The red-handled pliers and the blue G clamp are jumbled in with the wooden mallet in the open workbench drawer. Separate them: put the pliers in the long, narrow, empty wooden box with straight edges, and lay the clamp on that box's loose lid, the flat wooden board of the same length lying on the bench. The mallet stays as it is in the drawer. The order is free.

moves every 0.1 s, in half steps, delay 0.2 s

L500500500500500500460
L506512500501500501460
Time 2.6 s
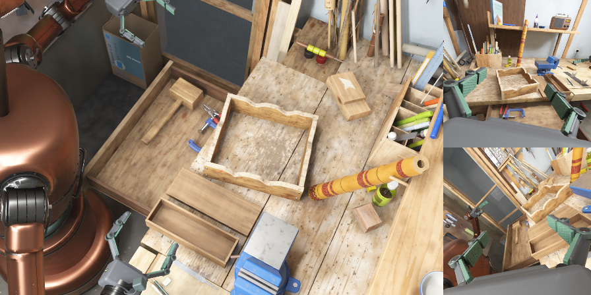C560 R465789357536518591581543460138e384843293 L461772514579516441439520424138e357828575

L514532498502500506460
L531562496503500513460
L547592496506498519460
L558616494508498525460
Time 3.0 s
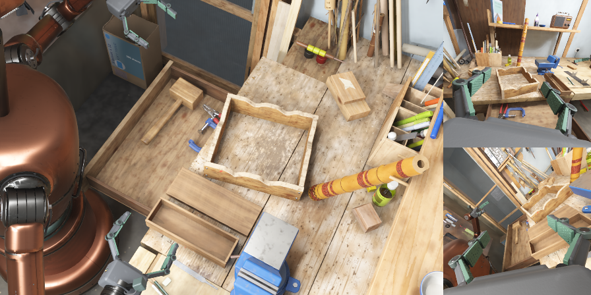C560 R465789357536518591581543460138e383843293 L462774514579518441438519424119e357828575

L564630494510498526460
L567636494510498529460
L567638494510498529460
L567638494510498529466e540508491
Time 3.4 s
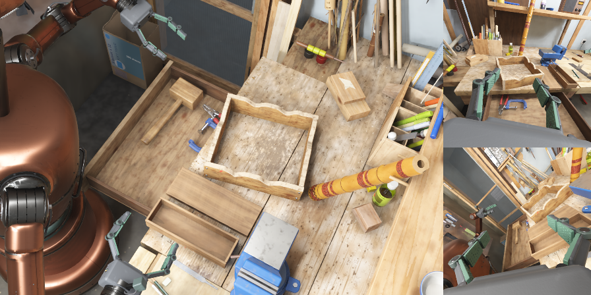C560 R465789357536518591581543459138e384843293 L471791513576529442437515424083e359829574

L567636494510498529500e548510487
L567638494511498528500
L567636494511498528500
L566638493512498529500
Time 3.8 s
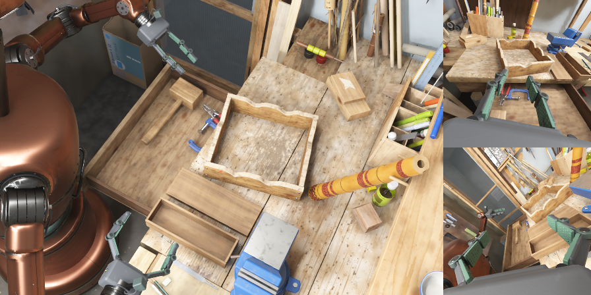C560 R465789357536518591581543459138e384843293 L481812512571543445435509424047e364830573

L566638493511498530500
L566638493510498529500
L564638494511498528500
L557636495511498528500
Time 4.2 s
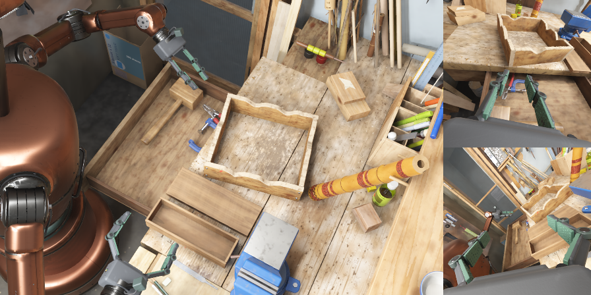C560 R465789357536518591581543459138e384843293 L492833511564557448435503424044e373831570

L548632497510498526500e560520465
L534614496507498520500
L520588498
L507556499
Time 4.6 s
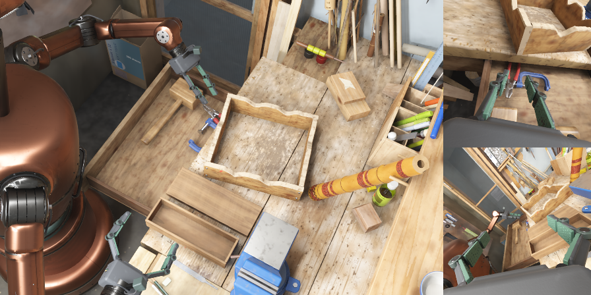C560 R465789357536518591581543459138e384843293 L501854510555567451435497424044e383834565

R497498500
hold
L500504500501500501500
hold
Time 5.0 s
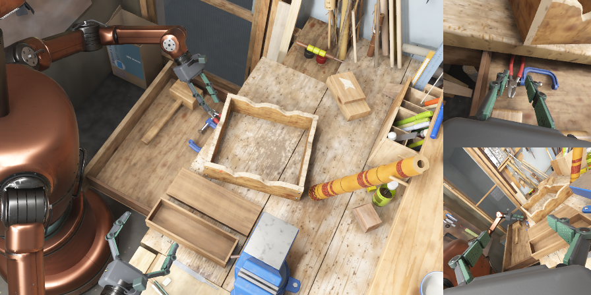C560 R465789357536518591581543460138e384843293 L502863510553570452436496424044e386837562

hold
L500502500500500500497
L500518503
L500536503
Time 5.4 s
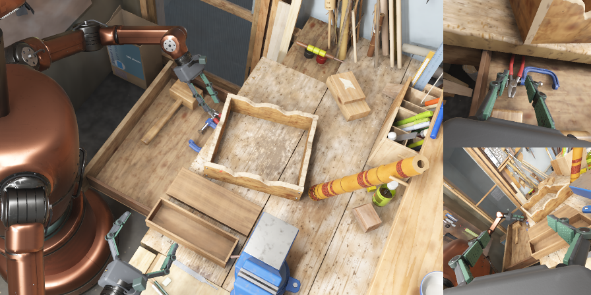C560 R465789357536518591581543460138e384843293 L502863510552571452436496424044e386837562

L498552504499498501500
L498558504
L498554504
L499546501
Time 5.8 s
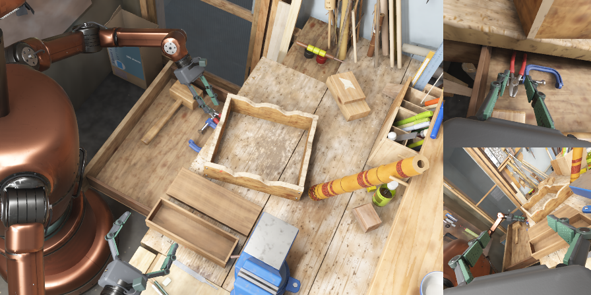C560 R465789357536518591581543460138e384843293 L502868510552571452436496423041e385838562

L500530500
hold
hold
L500502500500500500468
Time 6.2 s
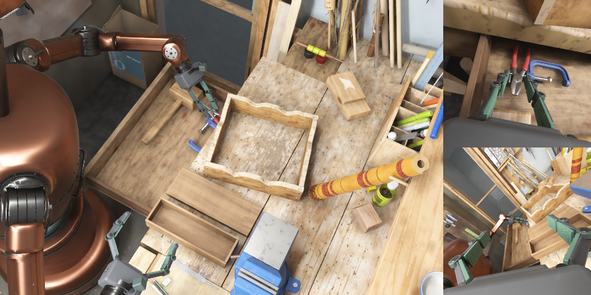C560 R465789357536518591581543460138e384843293 L502875510552571452436495423041e384841560

hold
hold
hold
L499498499
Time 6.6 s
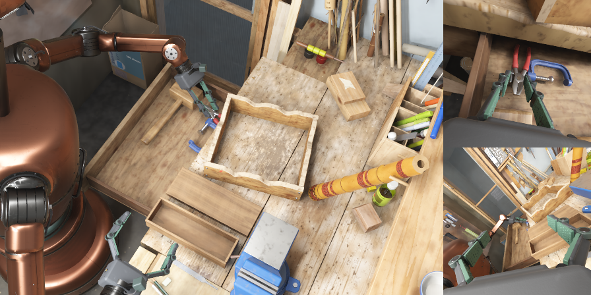C560 R465789357536518591581543460138e384843293 L502876511552571452436495423033e384842560

hold
hold
hold
hold
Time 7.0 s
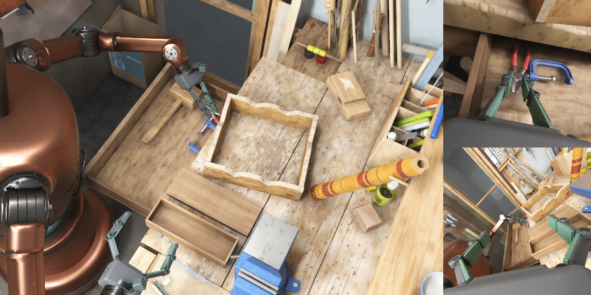C560 R465789357536518591581543460138e384843293 L502876511552571452436495423023e383842560

hold
L499476499499500501500
L493452495
L468428488
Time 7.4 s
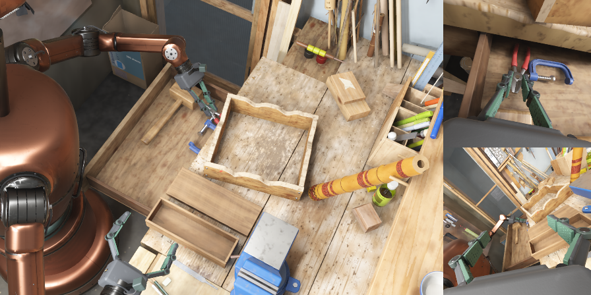C560 R465789357536518591581543460138e384843293 L502876511552571452436495423023e383842560

L436422482e458478532
L398434475497500497500
L371452470
L359462465497500497500
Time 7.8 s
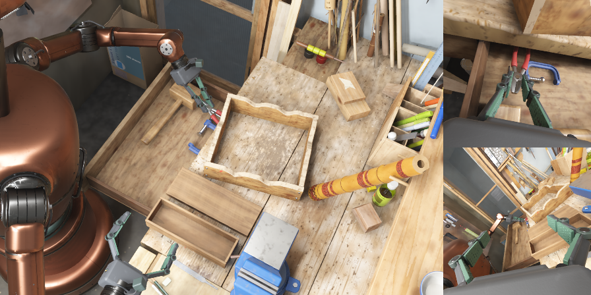C560 R465789357536518591581543460138e384843293 L497866509552571453437495423023e382838563

L357464456
L368452441499498499500
L383440425
L409424410497496497500e484480512
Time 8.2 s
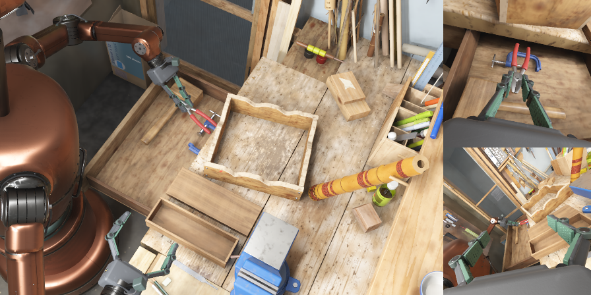C560 R465789357536518591581543460138e384843293 L476860503554570453437496422023e366836569

L433414397e527486503
L454404388496496496500
L467400385496496496500
L476400380496496496500
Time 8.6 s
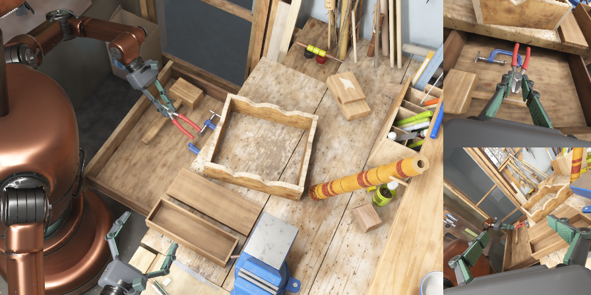C560 R465789357536518591581543460138e383843293 L462849490555569454439496421023e361833572

L480402378498496494500
L486408373499496496500
L489414370499494496500
L495422365498494494500
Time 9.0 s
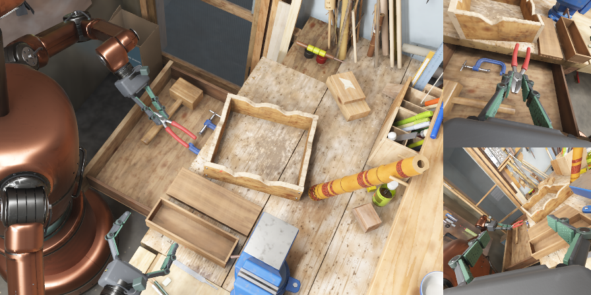C560 R465789357536518591581543460138e383843293 L459834472558568455441496419023e378831569

L501430363
L507440357498496494500
L513448355498496494500
L520462351498496494500
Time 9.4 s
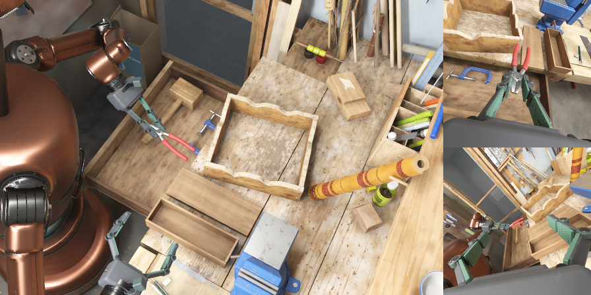C560 R465789357536518591581543459138e383843293 L458823452561566457444497417023e406826556

L525474350498496494500
L532488349498496494500
L537498349498496494500
L542508351498494494500
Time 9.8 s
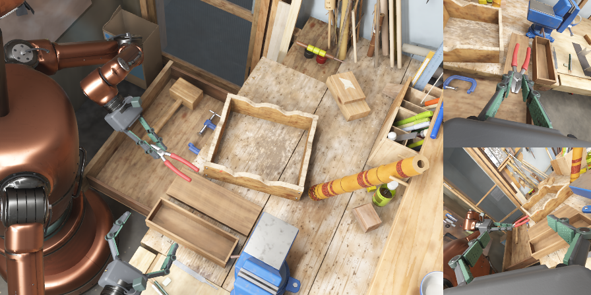C560 R465789357536518591581543459138e383843293 L462818429564565458446498416023e429820534

L544516354498494494500
L547526357498494494500
L548536361498496494500e524488388
L549552374498496494500e520484408
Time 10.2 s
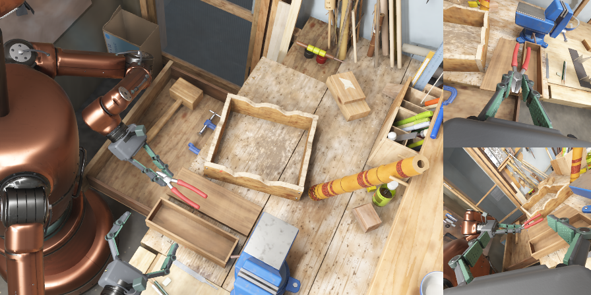C560 R465789357536518591581543459138e383843293 L468819406566563460449499414023e439817511

L546562389498496494500e512492423
L537560419
L524552449
L513534475497500497500
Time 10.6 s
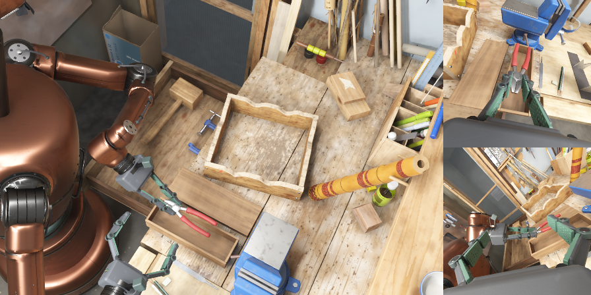C560 R465789357536518591581543459138e383843293 L475827387569562462452500412023e443815495

hold
hold
hold
hold
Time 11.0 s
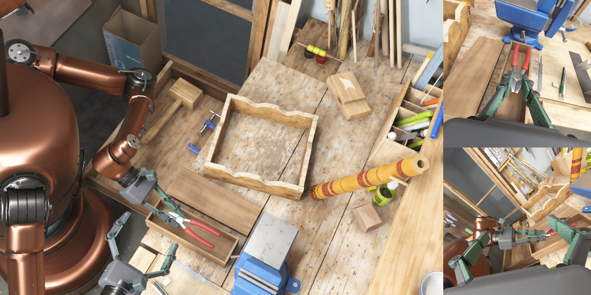C560 R465789357536518591581543460138e384843293 L478832382570561462452500412023e442816491

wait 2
L500514503
L500530503
L500548503
L499556501
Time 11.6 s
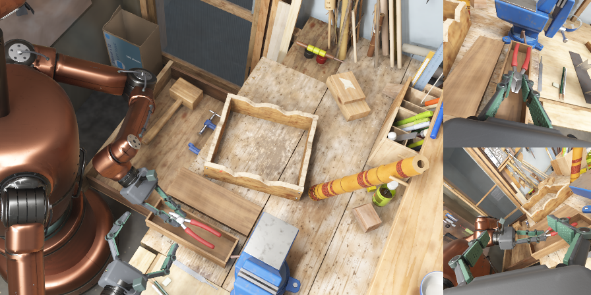C560 R465789357536518591581543460138e384843293 L478833382570561462452500412023e442817491

L499556501
L499552501
L499544501
L500532500
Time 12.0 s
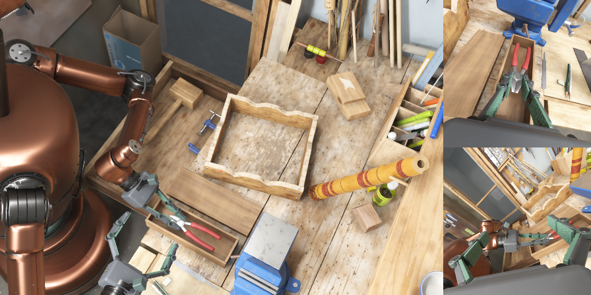C560 R465789357536518591581543460138e384843293 L478840382570561462452500412023e440821492

L499520501500498500500
hold
hold
hold
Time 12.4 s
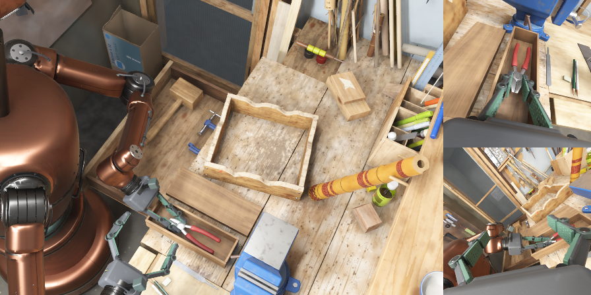C560 R465789357536518591581543460138e384843293 L478847382570561462452500412023e439824493

L500500500500500500510
L500500500500500500508
hold
hold
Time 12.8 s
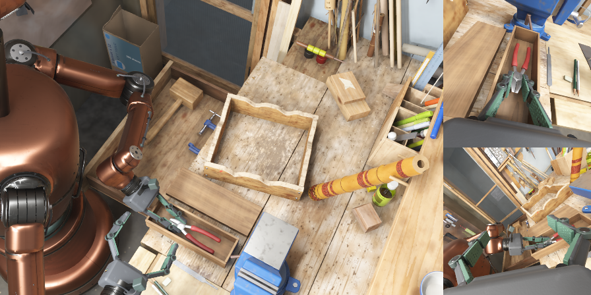C560 R465789357536518591581543460138e384843293 L478847382570561462453500412023e439825493

L499496501
L499478501
L499450501
L501410501
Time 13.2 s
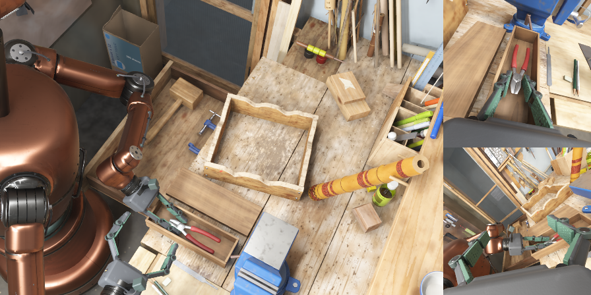C560 R465789357536518591581543460138e384843293 L478847382570561462453500412031e439824493

L500382506
L502374533501502501500
L505384565504502504511
L508418605504502504500
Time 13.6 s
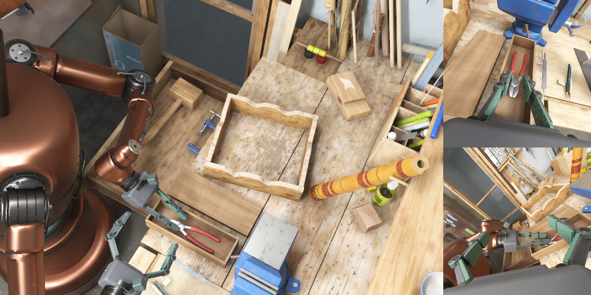C560 R465789357536518591581543460138e384843293 L478837382570561462453500412031e441819492

L510452632504502504500
L511486648504502504500
L513508654502502506500
L512524655504502507500
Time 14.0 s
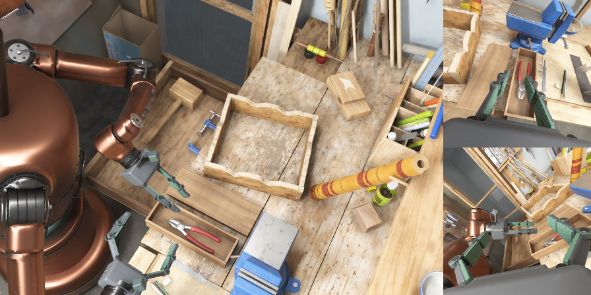C560 R465789357536518591581543460138e384843293 L479822395568563462452500413042e443812501

L512534655504502507500
L512538655505502506500
L512538655505502506500
L511538654505502506500
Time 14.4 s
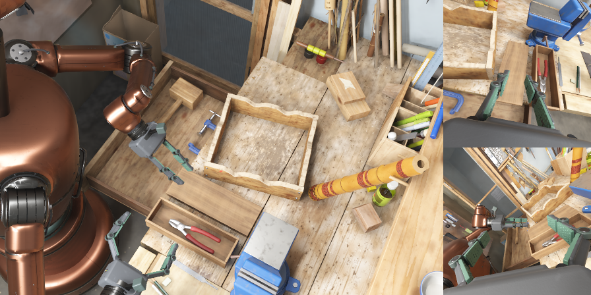C560 R465789357536518591581543460138e383843293 L481824418566565462450500413042e436815523

L511538654
L511538654504502507500
L511538654
L513536654504502507500
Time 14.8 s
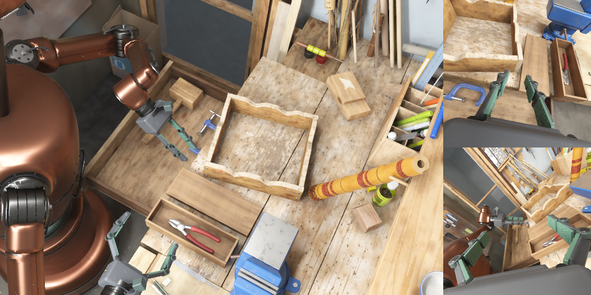C560 R465789357536518591581543460138e384843293 L483830441563568463449501414042e423818544

L512538652
L513538654505502506500
L515542652
L516548651505502506500
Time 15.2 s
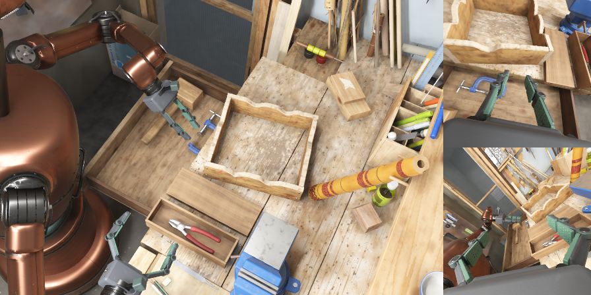C560 R465789357536518591581543460138e384843293 L485835464560571464448500414042e406818560

L520556646
L526572632504502507500
L532588611
L540606566504500504500
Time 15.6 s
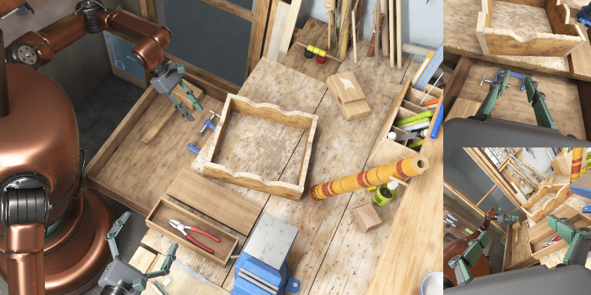C560 R465789357536518591581543460138e384843293 L488842487558574465447501415042e390817570

L542614527504500504500
L540598497
L531574486
L519542488
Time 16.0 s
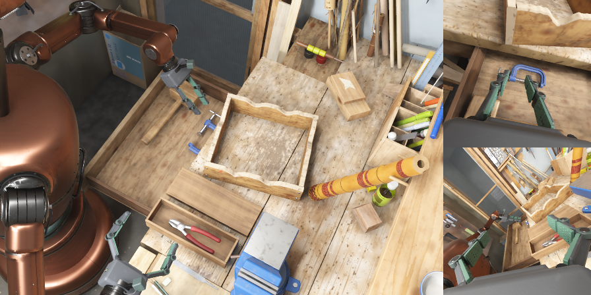C560 R465789357536518591581543459138e384843293 L493857501555576465446500416042e385821571

hold
L503508497
hold
hold
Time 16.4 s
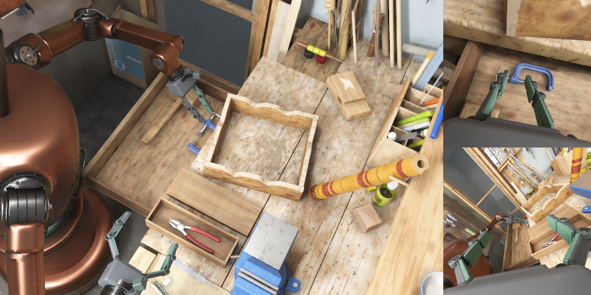C560 R465789357536518591581543460138e384843293 L497866499555577466446500416042e388826568

hold
L509510495
L516522488
L525534483
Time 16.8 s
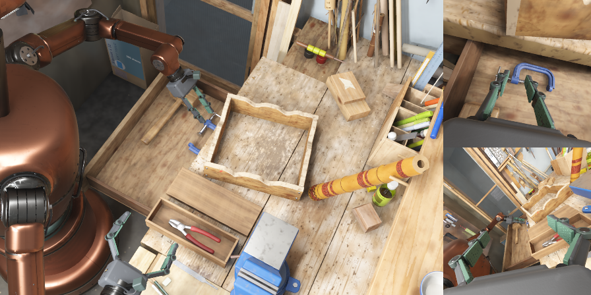C560 R465789357536518591581543460138e384843293 L497867499555576466447501415042e388826568

L528540483500498500500
L525542483
L522542486
L516538488
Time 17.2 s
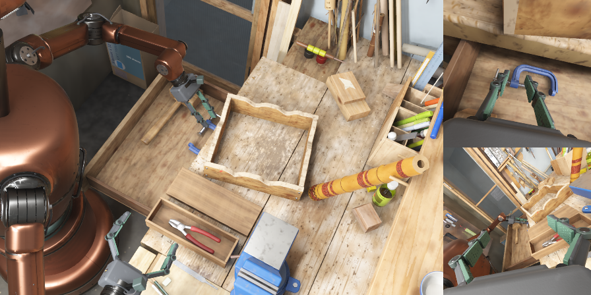C560 R465789357536518591581543459138e384843293 L501872496555577466447500415042e391829565

L512532492
L507522496
hold
hold
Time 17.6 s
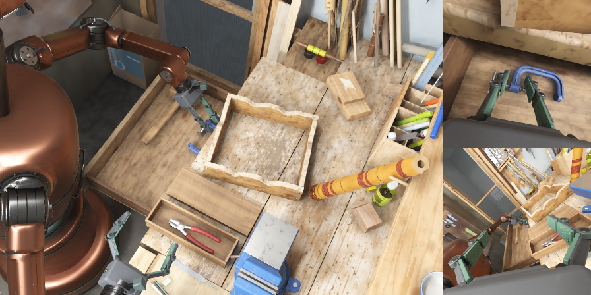C560 R465789357536518591581543460138e384843293 L503877495555576466447500415042e393832562

L500500500500500500466
hold
hold
hold
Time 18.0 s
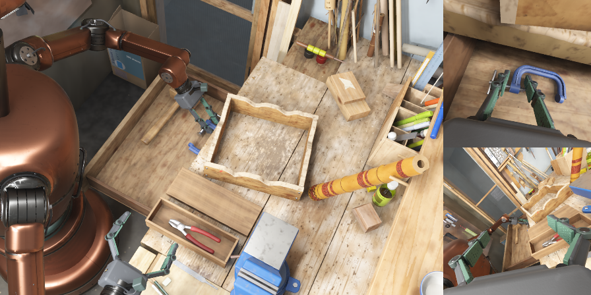C560 R465789357536518591581543460138e384843293 L504878495555576466447500415037e393832562

hold
hold
hold
hold
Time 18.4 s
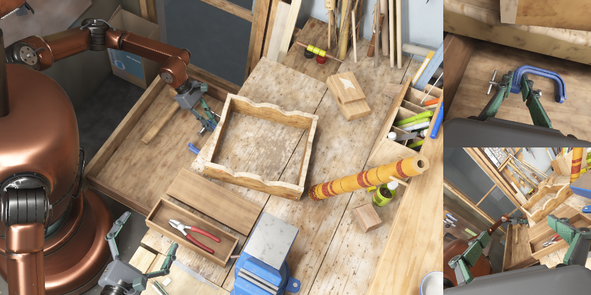C560 R465789357536518591581543460138e384843293 L504878495555577466447500415022e393832561

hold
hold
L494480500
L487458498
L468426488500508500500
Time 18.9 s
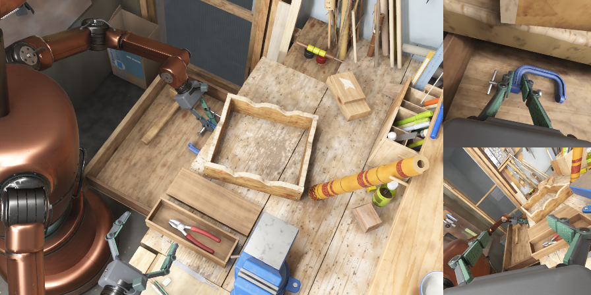C560 R465789357536518591581543460138e384843293 L504878495555577466447500415021e393832561

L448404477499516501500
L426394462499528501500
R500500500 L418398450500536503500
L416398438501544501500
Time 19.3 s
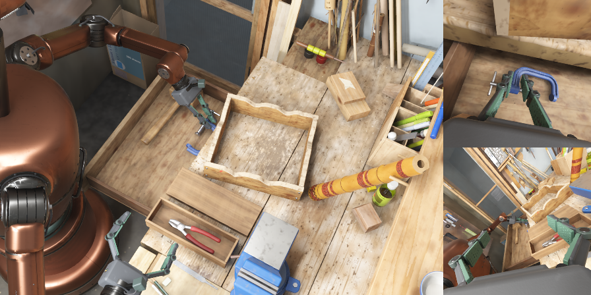C560 R465789357536518591581543460138e384843293 L500870493554576465445501416023e392829564

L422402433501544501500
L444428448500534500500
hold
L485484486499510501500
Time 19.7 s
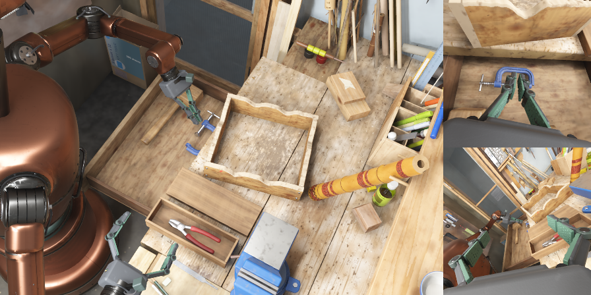C560 R465789357536518591581543460138e384843293 L488854485546577456430501429006e392822568

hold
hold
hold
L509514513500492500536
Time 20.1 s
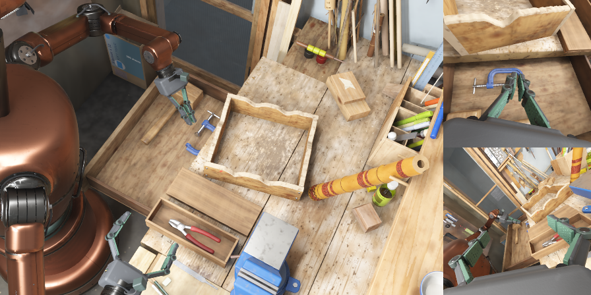C560 R465789357536518591581543460138e384843293 L484849481542577452424501435006e393820568

L521532530499484499500
L538556552497472497500
L551576567496464496500
L557586573496458496500
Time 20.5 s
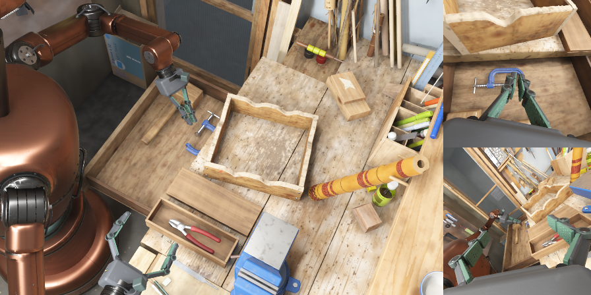C560 R465789357536518591581543460138e384843293 L485850482543577453426501433010e392821568

L558588566497458497500
L554582546497468497500
L548574524
L541566504
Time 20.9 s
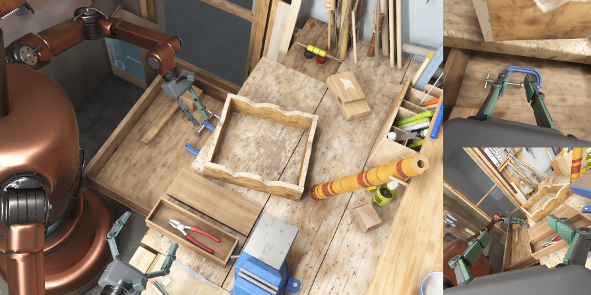C560 R465789357536518591581543460138e384843293 L493862492553575460440500420042e388826568

L532558493
L522550489
L516540491501500499500
L509526495
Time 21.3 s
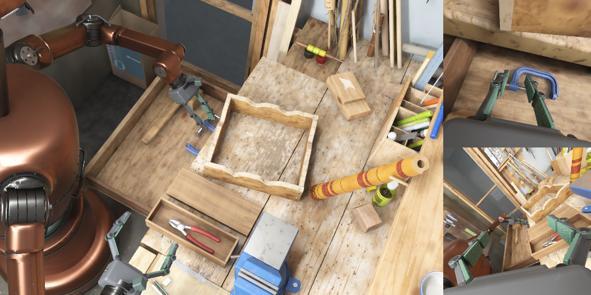C560 R465789357536518591581543459138e384843293 L500873495556574464447500416042e389831564

hold
hold
L499500499500500500466
hold
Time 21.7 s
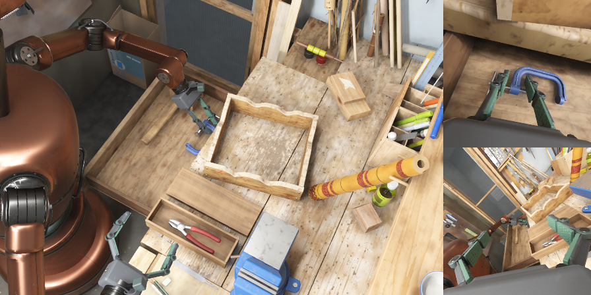C560 R465789357536518591581543460138e384843293 L502878494557574464446501416042e390834562

hold
hold
hold
hold
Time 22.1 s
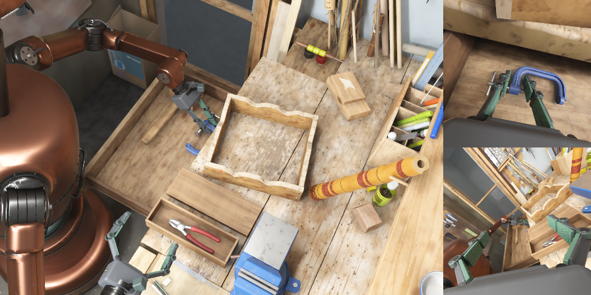C560 R465789357536518591581543460138e384843293 L502878494557574464446501416031e390834562

hold
hold
hold
hold
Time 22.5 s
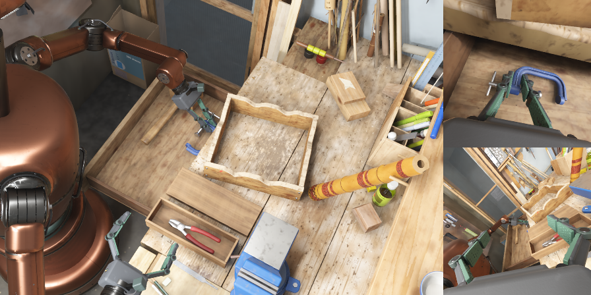C560 R465789357536518591581543460138e384843293 L502878494557574465447501416022e390834562

L499500499500504500500
L497500497500508500500
L492500494500518500500
L488500489500528500500
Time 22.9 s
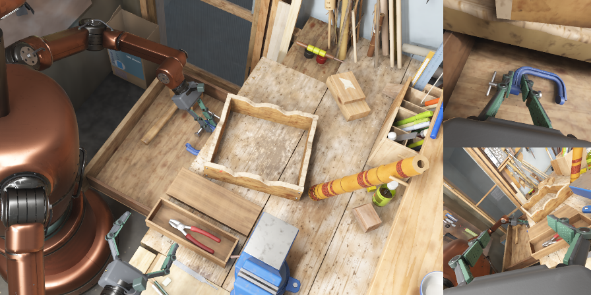C560 R465789357536518591581543460138e384843293 L502878494557574464446501416021e390834562

L482500486500536500500
L480500483500542500500
L478500482500546500500
L478498482500548500500
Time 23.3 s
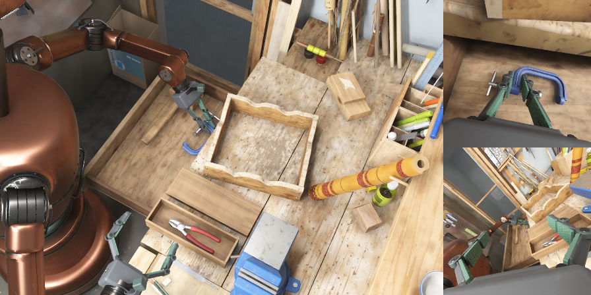C560 R465789357536518591581543460138e384843293 L501878492552574458437501423021e390833562

L480500483500546500500
L481500485500540500500
L487500488500530500500
L491500492500518500500
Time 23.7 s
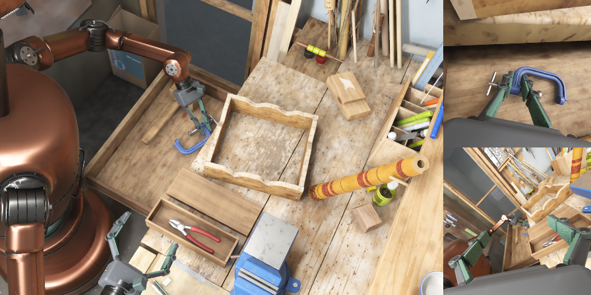C560 R465789357536518591581543460138e384843293 L498878490540574447420500440021e392834561

L496500496500510500500
L497500497500508500517
hold
hold
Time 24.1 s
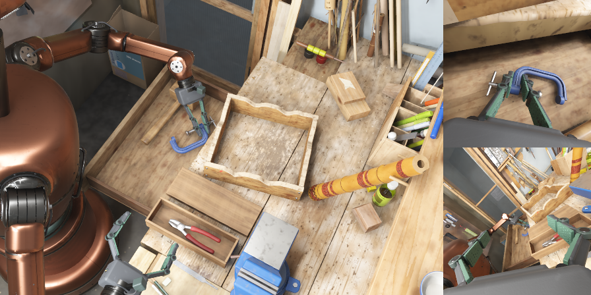C560 R465789357536518591581543460138e384843293 L496878488533574442413500451021e394834560

L499498501
hold
hold
L500496500
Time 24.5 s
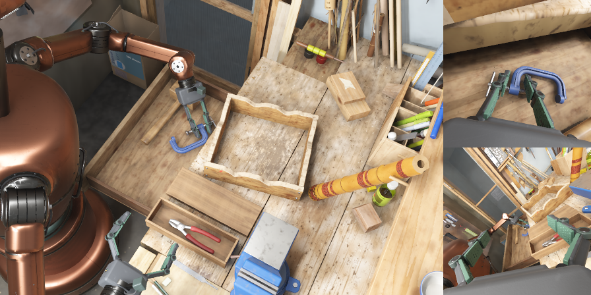C560 R465789357536518591581543460138e384843293 L496879488531574441411500454038e395834560

L499476499
L496454498500496500504
L489436494500484497500
L480434486500470497500
L476446479499458496500
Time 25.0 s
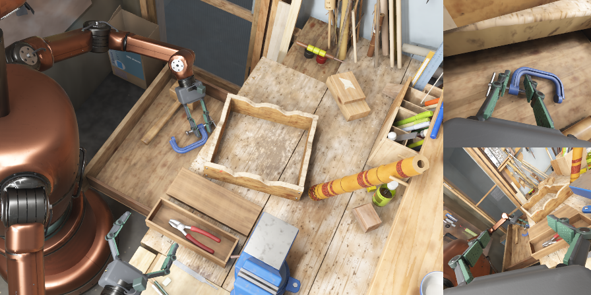C560 R465789357536518591581543460138e384843293 L495876488531574441412500453040e395833560

L475464474496452496500
L479480476496448496500
L482490476496448496500
L484494476498446494500
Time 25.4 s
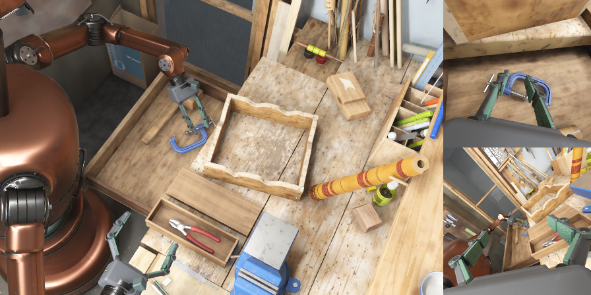C560 R465789357536518591581543460138e384843293 L493867486543574448422502438042e390829565

L486496475498446494500
L487498477498446494500
L487498477498446494500
L487498479499446496500
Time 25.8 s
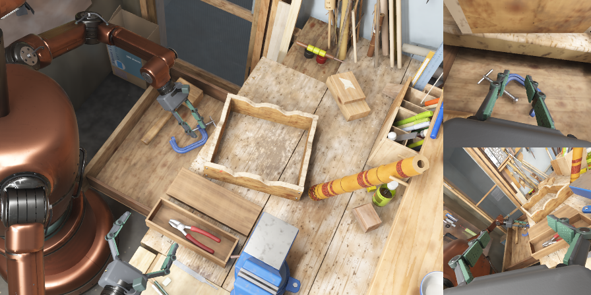C560 R465789357536518591581543460138e384843293 L490867482558572461442503419042e388829566

L487498479499446496500
L487498479499444496500
L487498479498444494500
L487498479498444494500
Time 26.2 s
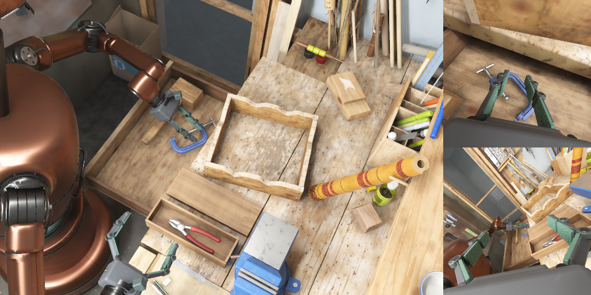C560 R465789357536518591581543460138e384843293 L488867478568570478467503406042e390836561

L486498478498444494500e549548422
L486500475499446496500e590482447
L483500475499446496500e625420464
L486498478499446496500e644386466
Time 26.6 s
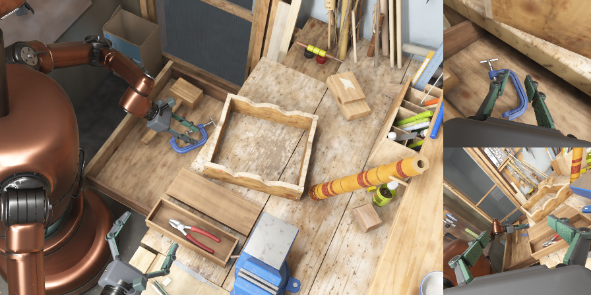C560 R465789357536518591581543459138e384843293 L486867475574568498495502400042e395845550

L484500482499444496500e635394447
L485500486499448496500e612422433
L487498488500454497500e588448427
L489498488500466497500e563466441
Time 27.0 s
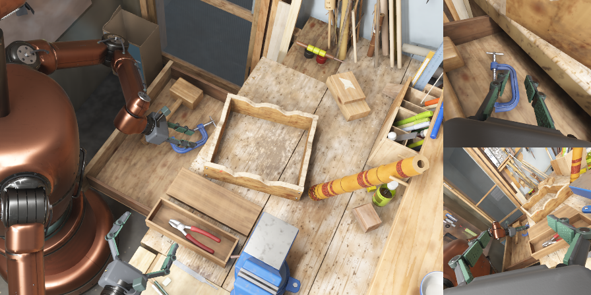C560 R465789357536518591581543459138e384843293 L484867471573566518523501403042e414834544

L492498491500476500500e542474457
L496500496500484500500e528476475
L497498497
Le513484491
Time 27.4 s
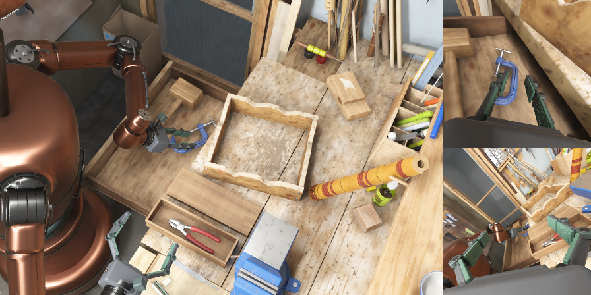C560 R465789357536518591581543459138e384843293 L482867469569564533543500410042e425827535

hold
hold
hold
hold
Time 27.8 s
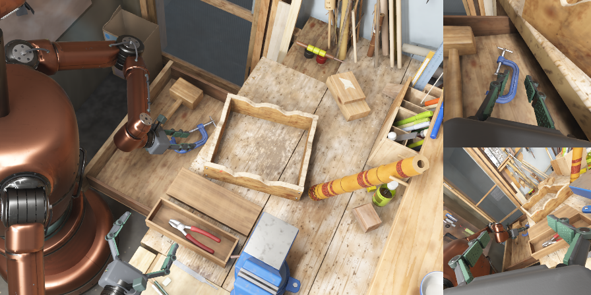C560 R465789357536518591581543460138e384843293 L482867469568564536546500411042e428824533

L507512505500498500500e506488500
L516524509501496501500e511476498
L526536514e517466498
L532542517503496503500e520462496
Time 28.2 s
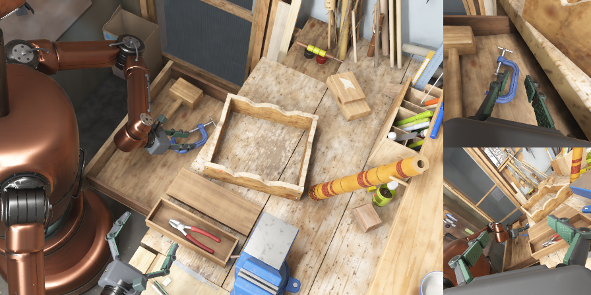C560 R465789357536518591581543460138e384843293 L482867469568564536547500412042e428823533

L529544517503496503500e519464494
L525542516e517464493
L518538511e515470492
L512532508e512478495
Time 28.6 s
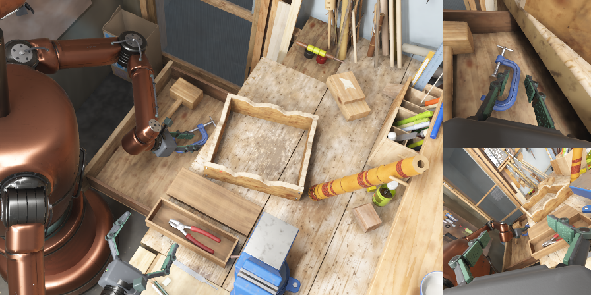C560 R465789357536518591581543459138e384843293 L487874472566564539549502413042e431818532

L507522505e507486496
hold
L501504501
L500500500500500500466
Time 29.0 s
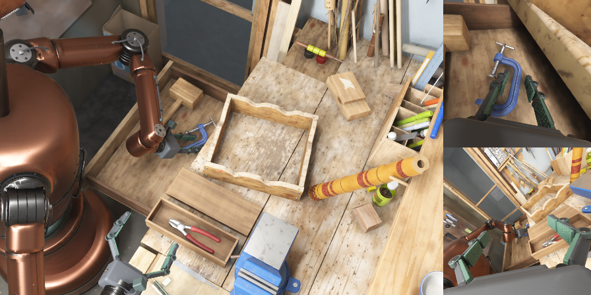C560 R465789357536518591581543460138e384843293 L489879473566564539549503413042e433815531

hold
hold
hold
hold
hold
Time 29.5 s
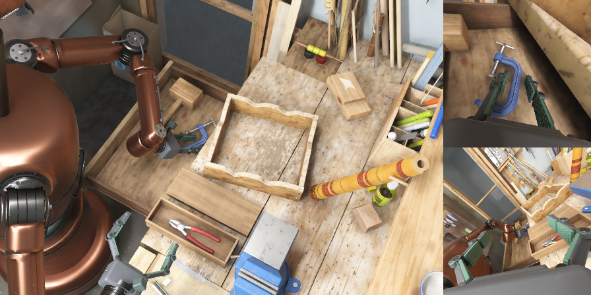C560 R465789357536518591581543460138e384843293 L489879473566564539549503413042e433814531

L499500501
hold
hold
hold
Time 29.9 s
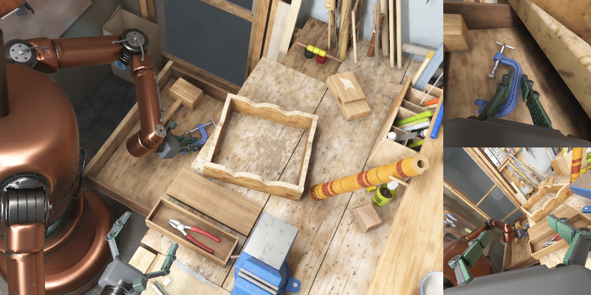C560 R465789357536518591581543460138e384843293 L489879473566564539549503413022e433814531

hold
hold
L497476497e510474499
L495450494500502500500e522440494
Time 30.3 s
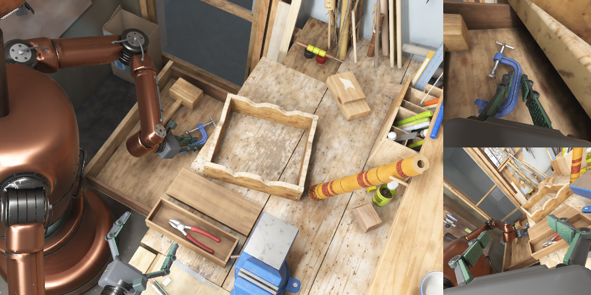C560 R465789357536518591581543460138e384843293 L489879473566564539549502413021e433814531

L486410481501504499500e536394484
L475380469501506499500e544354471
L462362457503510500500e544328459
L452356449501512501500e536310450
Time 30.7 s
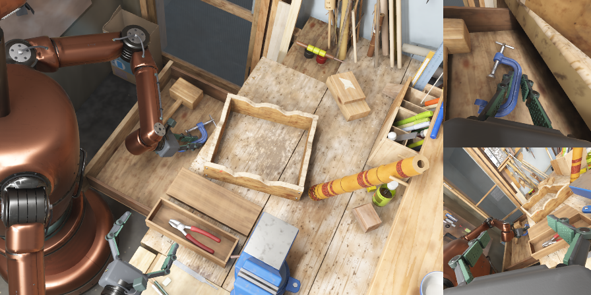C560 R465789357536518591581543460138e384843293 L488874472566565538548502413021e435808531

L450356443501516501500e523306442
L450358437501516501500e510330445
L456360429501520501500e500362452
L462364421500524500500e494388463
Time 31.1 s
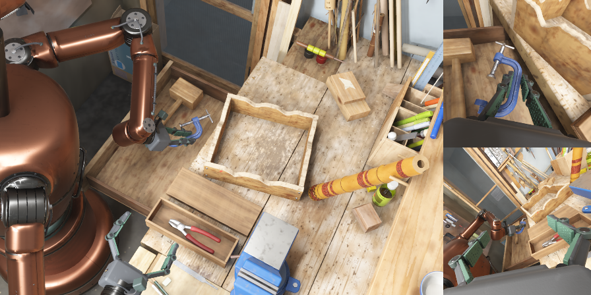C560 R465789357536518591581543460138e384843293 L482853465568565534543502410021e441781525

L479372407500528500500
L494384393500532500500
L514402378500538500500
L529420370499544499500
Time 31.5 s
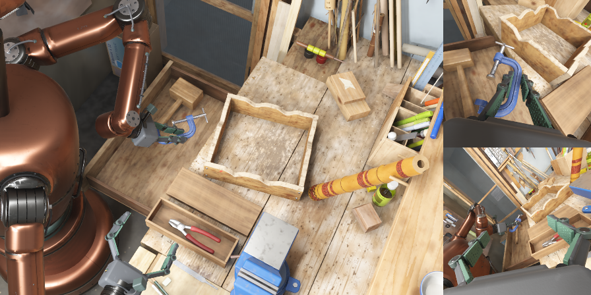C560 R465789357536518591581543460138e384843293 L476833454571565525532502405021e441762518

L542438364499550499500e502474463
L549452363499552499500e509502471
L555464360496554498500e511516477
L558480360496556498500e514530474
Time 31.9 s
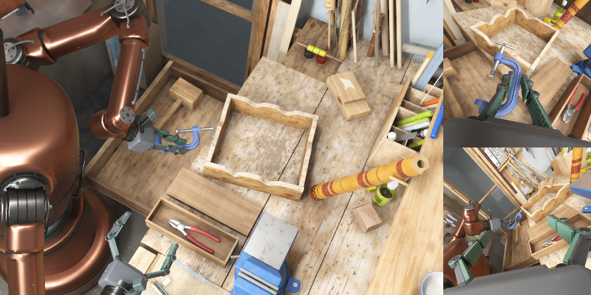C560 R465789357536518591581543460138e384843293 L479820435575566510512501401021e441755512

L563506366496556498500e517542477
L563536378496556498500e518558481
L559568397496554498500e518570490
L552586420497550497500
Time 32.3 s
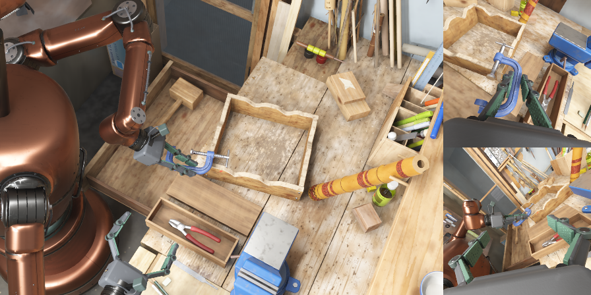C560 R465789357536518591581543459138e384843293 L488817414574566487484500401021e443758508

L539584447497540497500
L523568469499526499500
L511542485499514499500
hold
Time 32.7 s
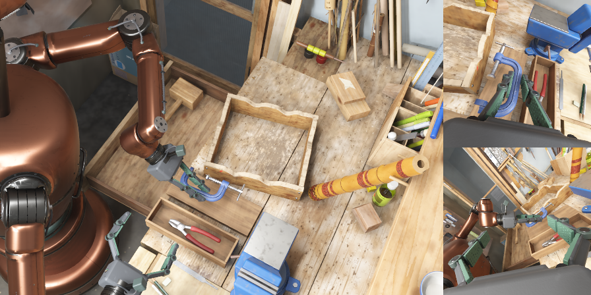C560 R465789357536518591581543459138e384843293 L496828399568566467458498409021e445769507

hold
hold
hold
L499498501501500499500
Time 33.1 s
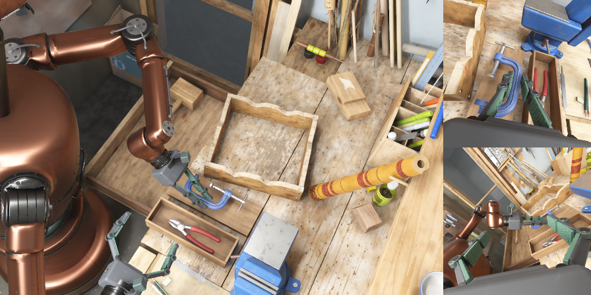C560 R465789357536518591581543460138e384843293 L498834397566565463453498412021e446774507

L499500501
L499512501503500497500
L499526501
L499540501
L499544501
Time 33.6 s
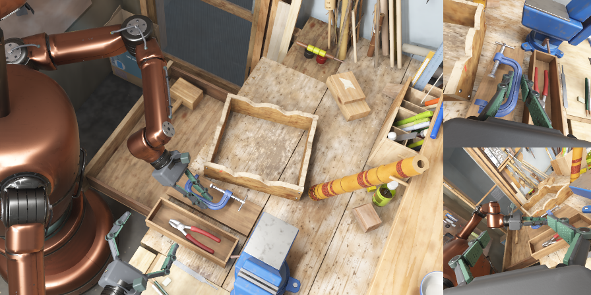C560 R465789357536518591581543460138e384843293 L498835397566566463453498412021e446774507

L497540500
L497530500
L497518500
hold
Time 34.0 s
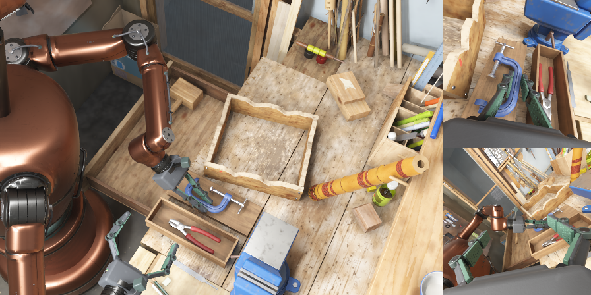C560 R465789357536518591581543460138e384843293 L498842397566565463453499412021e446778506

hold
hold
L499496501500500500500
L499496501
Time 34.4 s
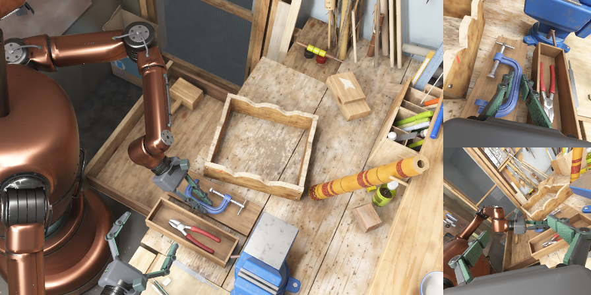C560 R465789357536518591581543460138e384843293 L498843397567565464453500412021e446779506

hold
hold
L500498500500500500513
hold
hold
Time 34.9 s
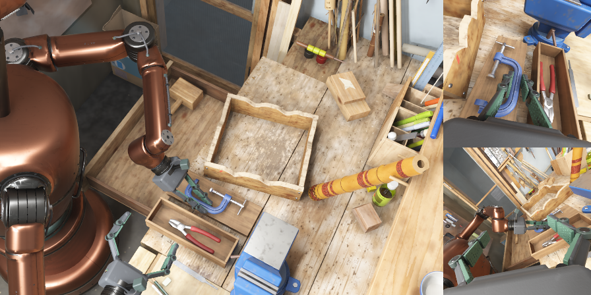C560 R465789357536518591581543460138e384843293 L498843397567565464452500412021e446780506

hold
L500498500
L499484501499500501500
L499466501499500501540
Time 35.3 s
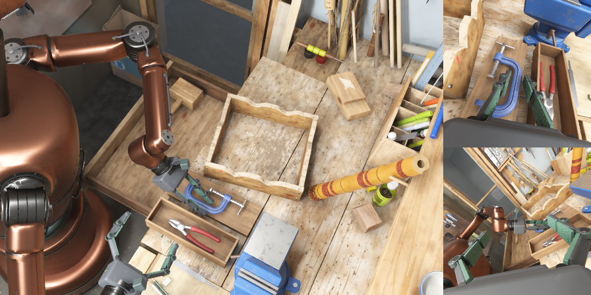C560 R465789357536518591581543460138e384843293 L498843397567565464452500412034e446779506

L496432504499500501540
L491402505500500500540e492440512
L477380513500500500540e486422520
L458374522500500500540
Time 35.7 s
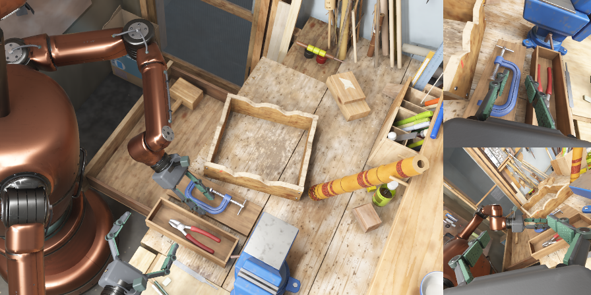C560 R465789357536518591581543460138e384843293 L498837398566565463452499412049e446778507

L443380529500500500540
L434392534500500500540
L443414532500500500540
L455436524500500500540
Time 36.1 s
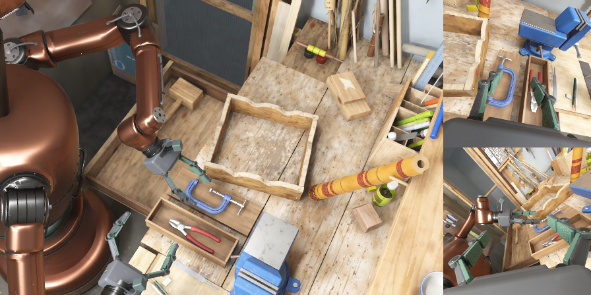C560 R465789357536518591581543460138e384843293 L492819401566565463452499412074e444766510

L474462515500500500540
L485480508500500500540
L494492502500500500540
L496496501500500500532
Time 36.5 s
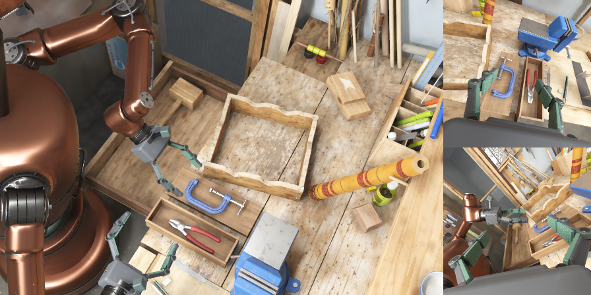C560 R465789357536518591581543460138e384843293 L485809404567565463452499412101e441759515

hold
hold
L500500500
hold
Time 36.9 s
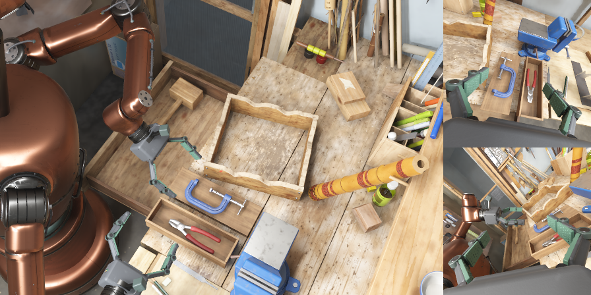C560 R465789357536518591581543460138e384843293 L485809405567565463452499412136e441758516

hold
hold
hold
hold
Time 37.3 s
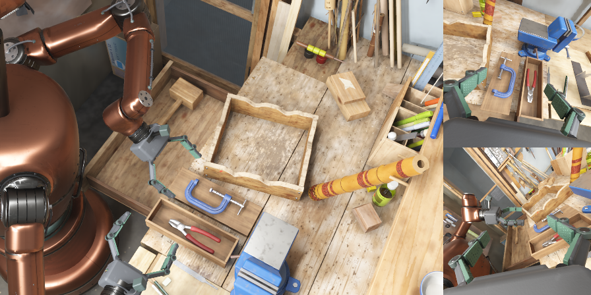C560 R465789357536518591581543460138e384843293 L485809405567565463452499412138e441758516

hold
hold
hold
hold
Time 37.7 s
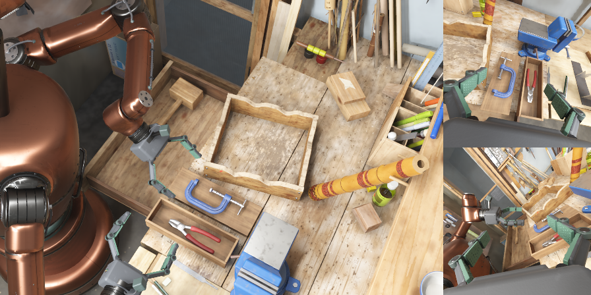C560 R465789357536518591581543460138e384843293 L485809405567565463452499412138e441759516

done
